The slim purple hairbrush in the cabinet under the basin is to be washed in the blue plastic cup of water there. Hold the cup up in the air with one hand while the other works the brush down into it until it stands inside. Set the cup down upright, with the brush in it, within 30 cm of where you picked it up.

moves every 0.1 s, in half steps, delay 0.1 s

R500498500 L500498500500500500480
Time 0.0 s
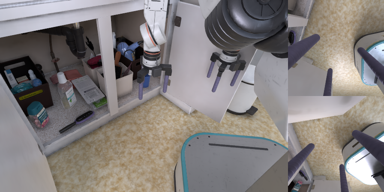C541 R591623418500600500600500491116e672504413 L508620399500600500600500491116e512458395

L492510501500502500500
R502498498 L477530506500506500500
L459552509500510500500
L445568513500512500500
L435576514502514500500
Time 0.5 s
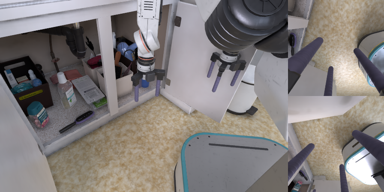C541 R591623418500600500600500491116e672504413 L501629401500600499599500486096e507465398

L433578515502516502500
L432576515500516502500
L430572515500516502500
L426570516502516502500
L424568516502518502500
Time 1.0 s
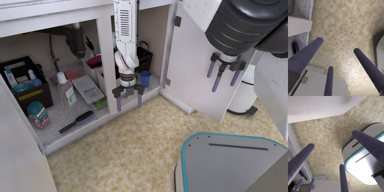C541 R591623418500600500600500491116e672504413 L482650406500600499596500471096e489486401

L424566516502520500500
L421562515500520500500
L417556515500520502500
L415550516502522502500
L415542514502522502500
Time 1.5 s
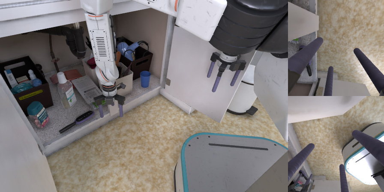C541 R591623418500600500600500491116e672504413 L460668410500600499588500453096e469507389

L417532511502520502500
Re496502501 L421522513502520502500e475558457
L423516510502520500500e487550470
L431508509502518500500e494542485
L442502505500516502500e499530494
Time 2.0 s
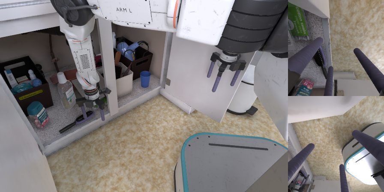C541 R591623418500600500600500491116e672504413 L438677414500600500577500437096e458524373

L462498504500512502500e502518500
L484496501e500512500
Le500506500
hold
hold
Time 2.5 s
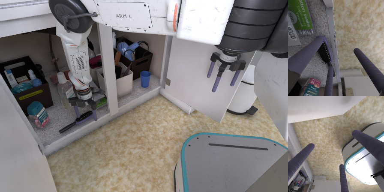C541 R591623418500600500600500491116e672504413 L431677414500600500573500432096e458528372

hold
hold
L502494500
L504494499
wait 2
L485504508
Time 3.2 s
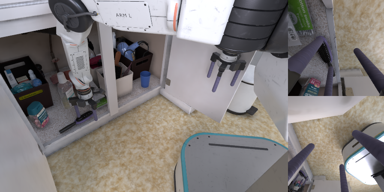C541 R591623418500600500600500491116e672504413 L431677414500600500573500432096e458528372

L468514517
L466522518
L470526515
L478532512
L485538508
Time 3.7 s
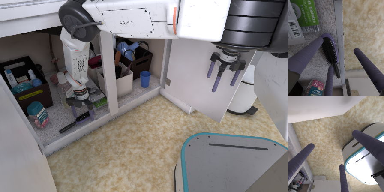C541 R591623418500600500600500491116e672504413 L424683419500600500573500432096e462540376

L494536503502502502500
L498528500
L500512500
hold
hold
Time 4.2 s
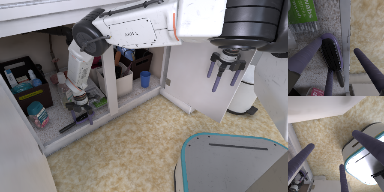C541 R591623418500600500600500491116e672504413 L422691419500600500572500431096e465548378

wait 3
L500496498
hold
L500496500
hold
hold
L500496498500500500460
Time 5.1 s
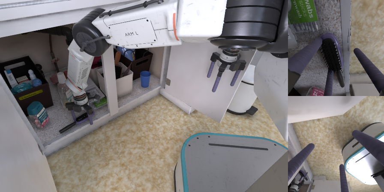C541 R591623418500600500600500491116e672504413 L422690419500600500572501431096e465548378

L500496498500500500460
L502496500500500500460
L502496500500500500460
R497496496500500502460 L502494500500500500490
R488484486505500503460 L501484496502500500490
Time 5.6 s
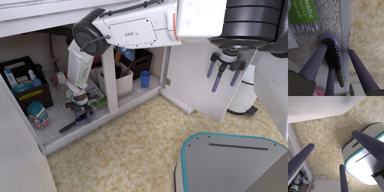C541 R591623418500600500600500491116e672504413 L422690419500600500572500431066e465548378

R477470473507498507460 L509474491500498500490
R468462467512496512460 L527468481497488496500
R464466467515496518480 L547466476495478493500
R467474471515496520500 L560468472494472491500
R472482478515496520500 L569470473492468489500
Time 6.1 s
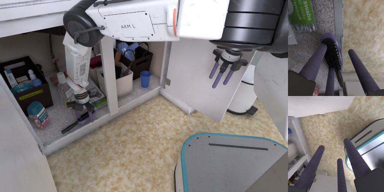C541 R585616412491599508599509494060e672499412 L428685416502600499578498438066e461538376

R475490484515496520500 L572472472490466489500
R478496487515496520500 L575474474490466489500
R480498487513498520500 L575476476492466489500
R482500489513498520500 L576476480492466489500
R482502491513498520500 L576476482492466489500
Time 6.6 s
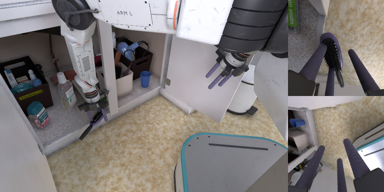C541 R577614407471593523596529500060e676502412 L449678408514599494594485469066e459525374

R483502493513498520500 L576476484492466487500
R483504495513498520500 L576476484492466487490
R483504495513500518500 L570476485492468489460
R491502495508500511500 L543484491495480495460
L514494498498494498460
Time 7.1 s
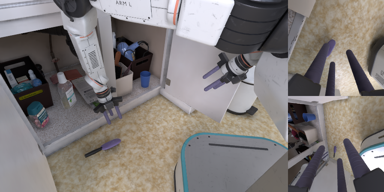C541 R572615405456584532589545506060e679511413 L469672404525597493597475501035e459518374

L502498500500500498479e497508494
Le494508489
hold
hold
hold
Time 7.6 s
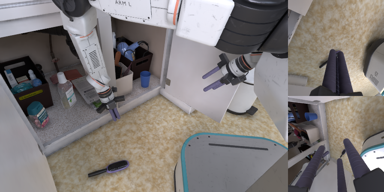C541 R572615406455583533589545506060e680511413 L469672404526596493596474502008e458519373

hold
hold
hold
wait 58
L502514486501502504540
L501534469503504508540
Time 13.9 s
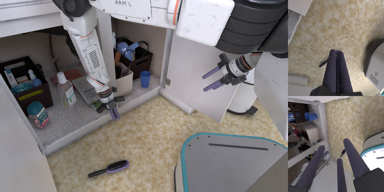C541 R572615406455583533589545506060e680511413 L469673404526596493597474501008e458519373

L501552453504506512540
L501562445506508513540
L502566439506510515540
L502564437505508515540
L502562437504508514532
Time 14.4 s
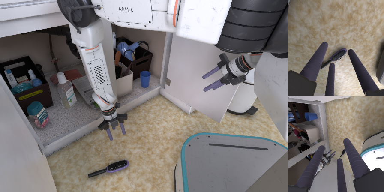C541 R572615406455583533589545506060e680511413 L469691388513599496599487493089e462530379

L502562435506508513500
L502558435506508513500
L502554437504508514500
L502542449504506512500
L503528465
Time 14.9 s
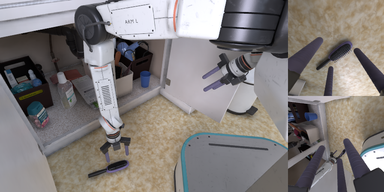C541 R572615406455583533589545506060e680511413 L470707371501600499599499485097e468546383

L501512482501502504500
hold
hold
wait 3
L500498500
L498500500
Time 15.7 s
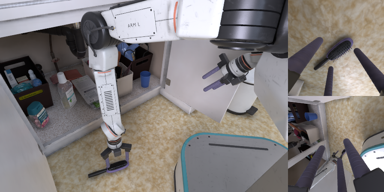C541 R572615406455583533589545506060e680511413 L470709369500600500599500485097e469548384

hold
hold
hold
L501518494502500500500
L502540488
L500548488
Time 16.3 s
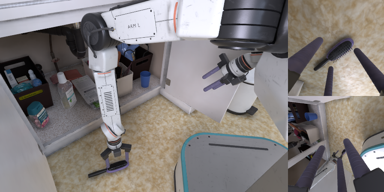C541 R572615406455583533589545506060e680511413 L470711368500600500599500485097e469550383

L501544496
L502536498
L500526500
L500514500
L500502500
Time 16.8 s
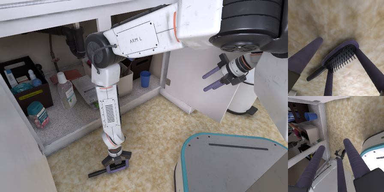C541 R572615406455583533589545506060e680511413 L470722367500600500599500485097e472561378

hold
hold
L500502500502500500490
L500502500502500500490
L500502500500500500490
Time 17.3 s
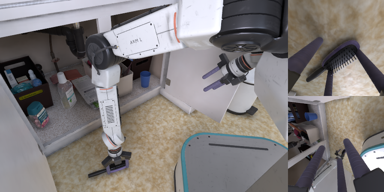C541 R572615406455583533589545506060e679511413 L470722367500600500599500485097e471561378

L502502502500502500490
L502502502502502500490
L504502499500500500460
L502502500500500500460
L502502502502500500460
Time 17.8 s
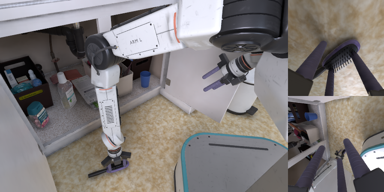C541 R572615406455583533589545506060e679511413 L470722366500600500599500484067e472561378

L502498502502500500490
L502486502500500500490
L502468502500500500490
L500450500
L500442500
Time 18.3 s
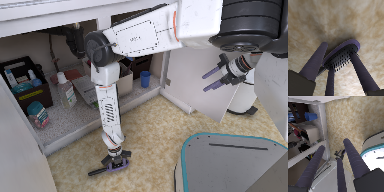C541 R572615406455583533589545506060e680511413 L470720367500600500599500484066e471558379

L500452500
L500466500
L500482500
hold
hold
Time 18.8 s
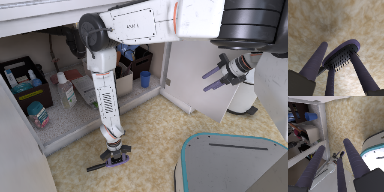C541 R572615406455583533589545506060e680511413 L470709367500600500599500484066e468548382

hold
hold
R492496511505500503500 L505476505500496500500
R486494525509498507500 L510456513498492498500
R486494525511498508500 L517446520493482497500
R489496518511500508500 L526448522491472495500
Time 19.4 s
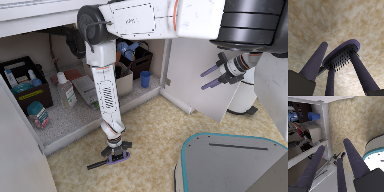C541 R570615409453580536587548509060e679512413 L471703369501600499599499489066e468544384

R491498509513500508500 L530452525491466495500
R495498505513500508500 L532454525489466494500
R496500503511500508500 L534456525489466494500
R498500500511500508500 L536460525489466494500
R498500498511500508500 L536462525489466494500
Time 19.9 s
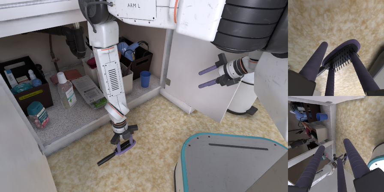C541 R568615412447572544584552514060e680517413 L480691375508599491598494521066e469531390

R498500498509502509500 L537460527489466494500
R500502498509502507500 L539460526491466493500
R499502496509502507500 L537462528491468493500
R499502494509504507500 L539464530489468494500
R499502496509504507500 L539462530489466494500
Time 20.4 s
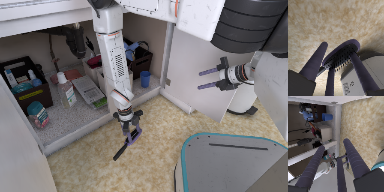C541 R567615411443564551580557518060e680523413 L491680383518597486585492552066e472521394

R499502496511504506500 L538462532491466493500
R499502496509504507500 L540462532491466493500
R497500494509504507500 L542462534489466494500
R499502494509504507500 L540462536489466494500
R499502494509504505500e489528498 L540462536491466491500
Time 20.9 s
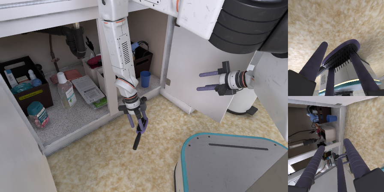C541 R567616410441555559577560520060e677531413 L503669393530594483561495579066e477511399

R497502494509506505500 L543462538491468491500
R497502492509506505500 L543460540489466494500
R497504492509506505500 L543458542489466494500
R495504493507506505500 L546458545491466493500
R495504493507506505500 L546460547491466493500
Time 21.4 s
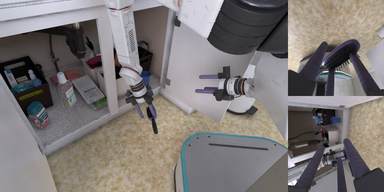C541 R566618408443549566576561521060e673536413 L513660403540591485535500594066e480505401

R493504493509506505500 L547458551491468493500
R491504493509506505500 L547454555491468493500
R489504494507506505500 L551452563491466493500
R487504494507508503500 L554450568491466493500
R481506495507508503500 L552450573491470493500
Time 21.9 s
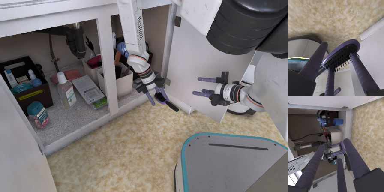C541 R562619407445541573575563521060e664544412 L528647421549587492500509600066e488496404

R479504495507506503500 L548452571493474495500
R483502497504504501500 L538462559495482497500
R488502498 L525472541497488496500
R492500499 L511486520
hold
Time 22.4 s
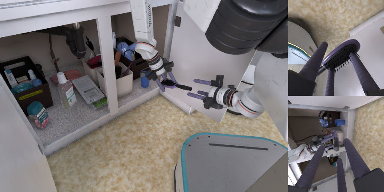C541 R558621406447538576575563520060e658547411 L537638434553585496485514598066e494491407

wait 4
R502498498
hold
hold
R502498500
hold
hold
R491504509502500500500
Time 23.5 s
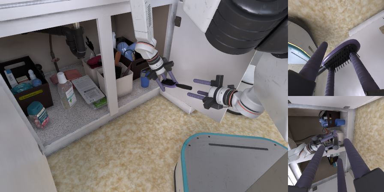C541 R558620406447538576575563520060e658547411 L537638434553585496485514598066e494491407

R481510523504500499500e497512496
R475514532504500497500
R473516535
R475514532502498498500
R480512528504498497500
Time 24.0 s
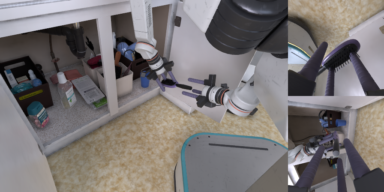C541 R553624413448537577576562521060e656549410 L537638434553585496485514598066e494491407

R485510523
R488508516502500498500
R493502509
hold
R502498500
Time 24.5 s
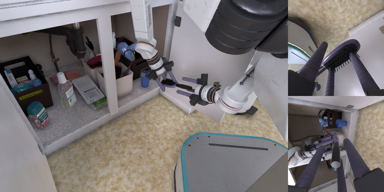C541 R549627419448537577577560523060e654550410 L537639434553585496485514598066e494491407

R502498500500500500460
R502498500500500500460
R502498498500500500460
R502498498500500500460
R500498500500500500480
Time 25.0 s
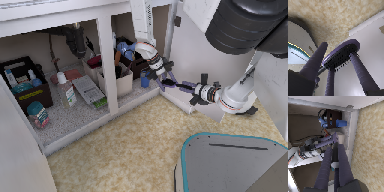C541 R549627419448537577577559523020e654550410 L537638434553585496486514598066e494491407

R500498500
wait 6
R500496500
hold
hold
L502498498498498500538
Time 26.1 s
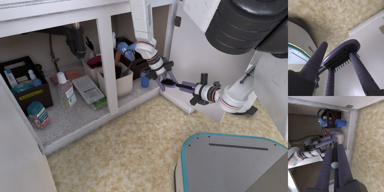C541 R549627419448538576577559523018e654550410 L537638434553585496486514598066e494491407

hold
hold
L502498500500500500500
hold
hold
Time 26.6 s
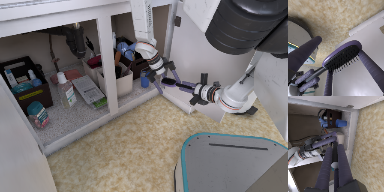C541 R549627419448537577577559523018e654550410 L537638434553585496486514598104e494491407

L492488499
L478470503
R504488501497498496500 L469462511500498502500
R511472502490498485500 L469470519503498504500
R517458503484496476500e525444516 L473488523505496505500
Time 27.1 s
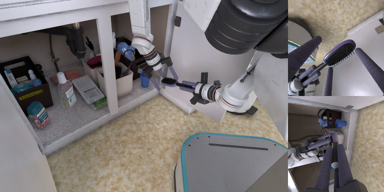C541 R550625419449540576579558522018e655549410 L532633436552585496485514598104e494487405

R519450505481494473500 L479502524507494507500
R518448509479494473500 L484508525510494511500
R518446511478494475500e536436510 L488512524510494511500
R516446512478494475500e539452506 L490514526510492511500
R514448514478492477500 L490518526510492513500
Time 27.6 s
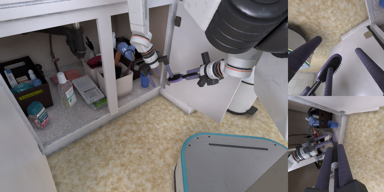C541 R555610422460568561591539517018e665528415 L527635444545589507478504597104e493486404

R513448516478492477500 L490518526510492515500
R511446520478492477500 L488520528512492514500
R512444522476492479500 L491522530512492514500
R510444525474490480500e510460496 L489526532512492514500
R509442529474490480500e506466497 L490526536515492516500
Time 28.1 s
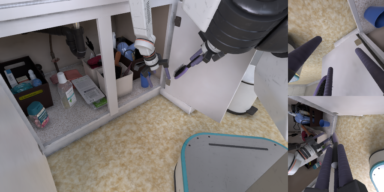C541 R558597427470585543595524518018e669515415 L524641451533593518472492596104e493490405

R507440533474488480500 L488528540517490518500
R504438536474486480500 L487530545519490519500
R502438538473484482500 L485536547520488523500
R501438542473484484500 L486538551522488525500
R499442543477484485500 L485538555524488524500
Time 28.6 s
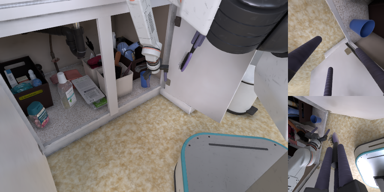C541 R559581437483597516596512526018e666504414 L521651464514593535466471590104e488501406

R496448539482486487500 L483538555524488524500
R497462529487488492500 L483538555525488526500
R499476516491492497500 L485538557526488526500
R501488508 L483538557526490526500
L483538557525490526500
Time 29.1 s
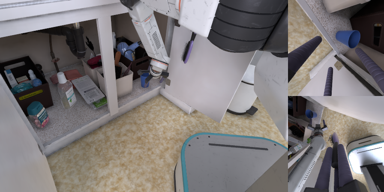C541 R558571446490599501594509534018e657499412 L516662479488583555467444576104e491521410

L488534549522492521500
L492526536517494516500
L495514521512496510500
hold
R502498498
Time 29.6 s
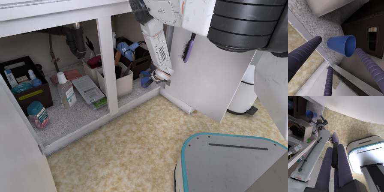C541 R558571446490599501594509534018e657498412 L513670489472571565472429565104e503535416

hold
hold
hold
L491508518
L484520537
L483528543
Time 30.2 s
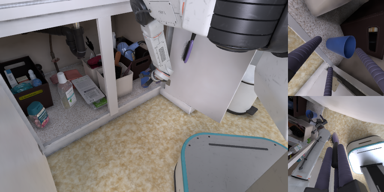C541 R558571446490599501594509534018e657498412 L511673493472571565472429565104e505539416

L482526541500502500500
L485522535
L490514524
L496506513
hold
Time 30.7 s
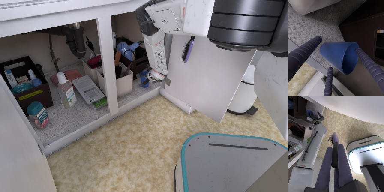C541 R558571446490599501594509534018e657498412 L508678502473571565473429565104e508546415

hold
hold
L500496498500500500478
hold
hold
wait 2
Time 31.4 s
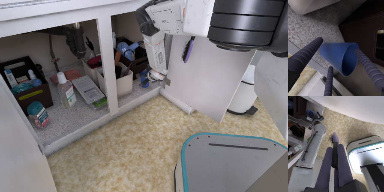C541 R558571446490599501594509534018e657498412 L508678502473571565473429565085e509547415

hold
L502494498500502500500
L505480493500514500500
L512464486500528500500
L522452472500534500500
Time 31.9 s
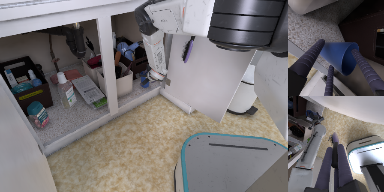C541 R558571446490599501594509534018e657498412 L508677501476571566476430567084e506545415

L531450456500536500500
L537450443500536500500
L540450437500534500500
L544452434502532500500
L546454432502532500500
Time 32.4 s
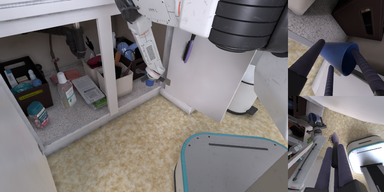C541 R558571446490599501594509534018e657498412 L516665488498571570498430571084e490531409

L546456432500530500500
L548456432500528500500
L550456431500528500500
L548456434500528500500
L550456435500528500500
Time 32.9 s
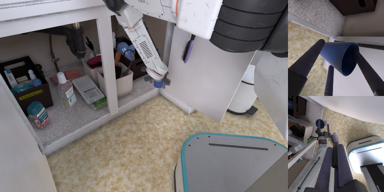C541 R558571446490599501594509534018e657498412 L529653470518571568518430569084e479521401

L553454437500528500500
L555452440500530500500
L556450444500530500500
L555448451500530498500
L554448459500530498500
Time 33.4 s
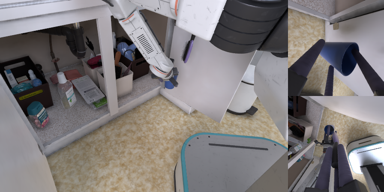C541 R558571446490599501594509534018e657499412 L543641453535571561536430561084e473512394

L542456471500526500500
L530468485502518500500
L515484494
L506494497500502500500
hold
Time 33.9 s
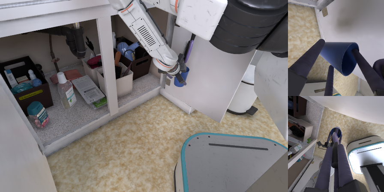C541 R558571446490599501594509534018e657499412 L553631446547571553547429553084e471506391

hold
R502516498
R501534496
R501544496
R502546498
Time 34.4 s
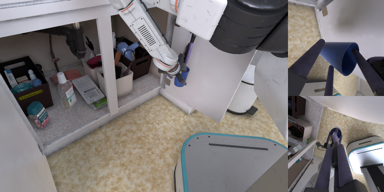C541 R558575445490599501594509534018e657501413 L553632446547571553547430553084e471505391

R502548498
R500548500500500500500
R500548500
R502548498
R502546498
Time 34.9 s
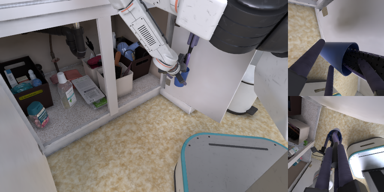C541 R558589446490600501594509534018e656508414 L553632446547571553547430553084e471505391

R502542498
R502534498
R500524498
R500520498
R502518500
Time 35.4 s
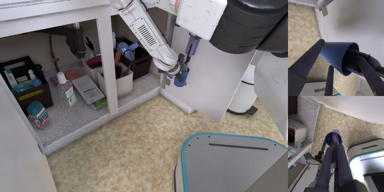C541 R558600445490600501594509534018e655514415 L553632446547571553547430553084e471505391

R502510500
hold
hold
R502498498500500500540
R502498500500500500540
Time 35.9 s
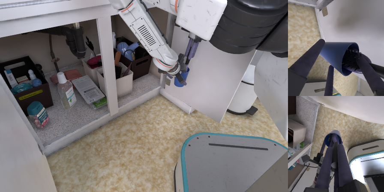C541 R558603445490600501594509534018e655516415 L553632446547571553547430553084e471505392

R502498500500500500540
R502496498500500500527
hold
R500498500
R500494500
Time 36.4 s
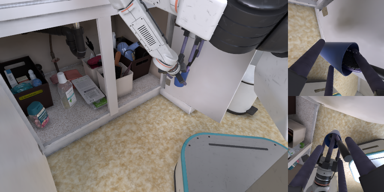C541 R558602445490600501594509534072e655516415 L553632446547571553547430553084e471505392

R504472497
R506444497
R506422497
R501414496e505460495
R499426494e501470496
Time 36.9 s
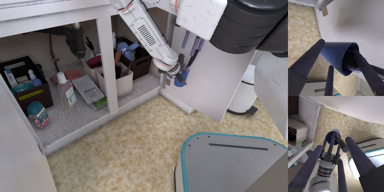C541 R559592445490600501593509534072e657510414 L553632446547571553547430553084e471505392

R497444492
R499470494 L500496500
hold
hold
R502498500
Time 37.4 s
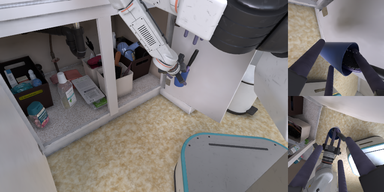C541 R558580444490600501594509534072e657504413 L553632446547571553547430553084e471505391

hold
hold
L490508504500494500500
L478520512500486500500
L465532522500480500500
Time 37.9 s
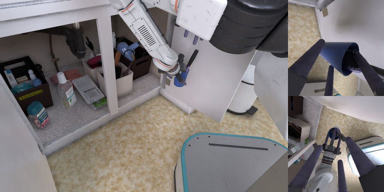C541 R558580444490600501594509534072e657504413 L551633447545571554545430555084e472507392

L454540532502474500500
L450542540502472500500
L449542547500472500500
L450540553500472500500
L450538557500472500500
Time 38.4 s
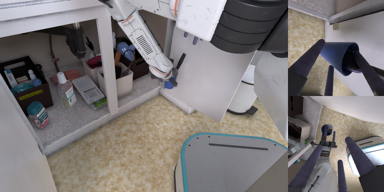C541 R558580444490600501594509534072e657504413 L540644456532571563532429563084e473515395

L453536558500474500500
L453534560502474502500
L455532562502472502500
L456532564500472500500
L456530566500474500500
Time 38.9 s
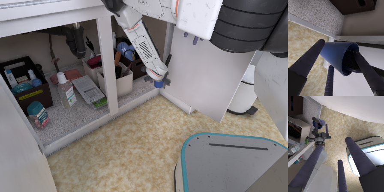C541 R558580444490600501594509534072e657504413 L527655473515571569515429569084e480523402

L456530564500472502500
L459528561500472502500
L463526559500472500500
L466524554500470500500
L469522547502470502500
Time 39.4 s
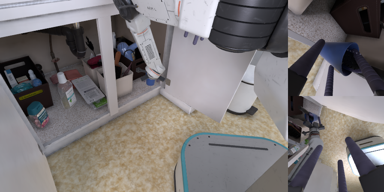C541 R558580444490600501594509534072e657504413 L515665491497571570496430571084e491531410

L475518536502470502500
L480514526500472500500
L485512521500474500500
L488514514500476502500
L495522507500486502500
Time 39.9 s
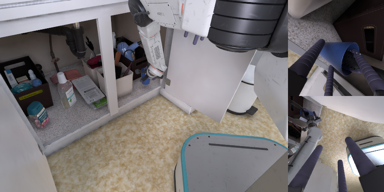C541 R558580444490600501594509534072e657504413 L509671501478571567477429567084e503539415

L498530500
L498526500
L500516500
L500506498
hold
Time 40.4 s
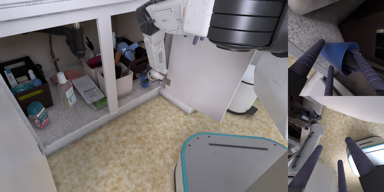C541 R558580444490600501594509534072e657504413 L508678502473571565474429566084e509547415

L502498498
hold
hold
hold
hold
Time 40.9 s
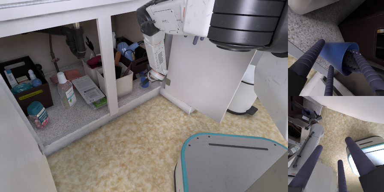C541 R558580444490600501594509534072e657504414 L508678502473571566474429565084e509547415

L500498498500500500520
hold
hold
L500496500
hold
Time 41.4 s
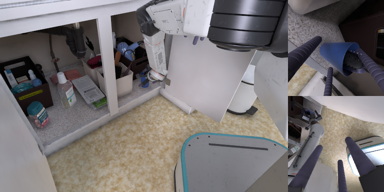C541 R558580444490600501594509534072e657504414 L508679502474571566474429566104e509547415

hold
L504488489
L512476472
L519464454
L527456439
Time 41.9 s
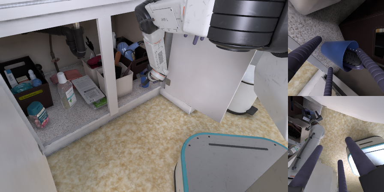C541 R558580444490600501594509534072e657504414 L509676499474571566473429565104e507544416

L529454430
L530458424
L527464431
L522472448
L513482469
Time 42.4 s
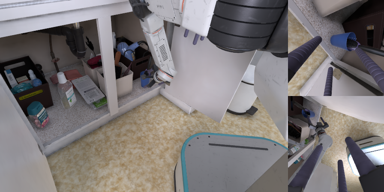C541 R558580444490600501594509534072e657504413 L517665479474571566473429565104e501529416

L506492487
L501496496
hold
hold
hold
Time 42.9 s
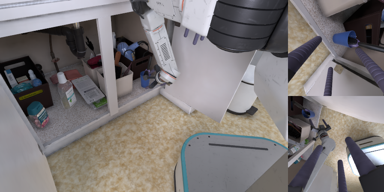C541 R558580444490600501594509534072e657504414 L518664476474571566474429566104e501528416

hold
hold
hold
hold
hold
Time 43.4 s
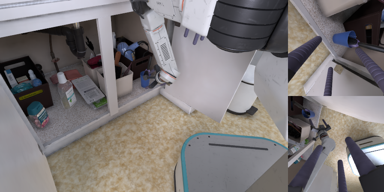C541 R558580444490600501594509534072e657504414 L518664476473571566474429565104e501528416

hold
hold
hold
hold
hold
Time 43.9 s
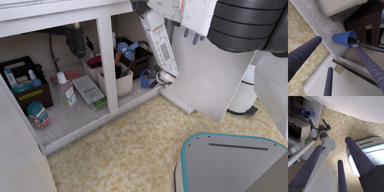C541 R558580444490600501594509534072e657504413 L518664476473571566474429565104e501528416

hold
hold
hold
hold
hold
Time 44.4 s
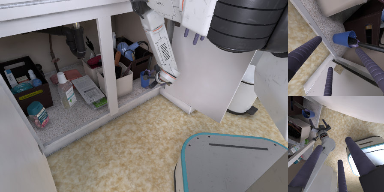C541 R558580444490600501594509534072e657504413 L518664476473571566474429565104e501528416

done
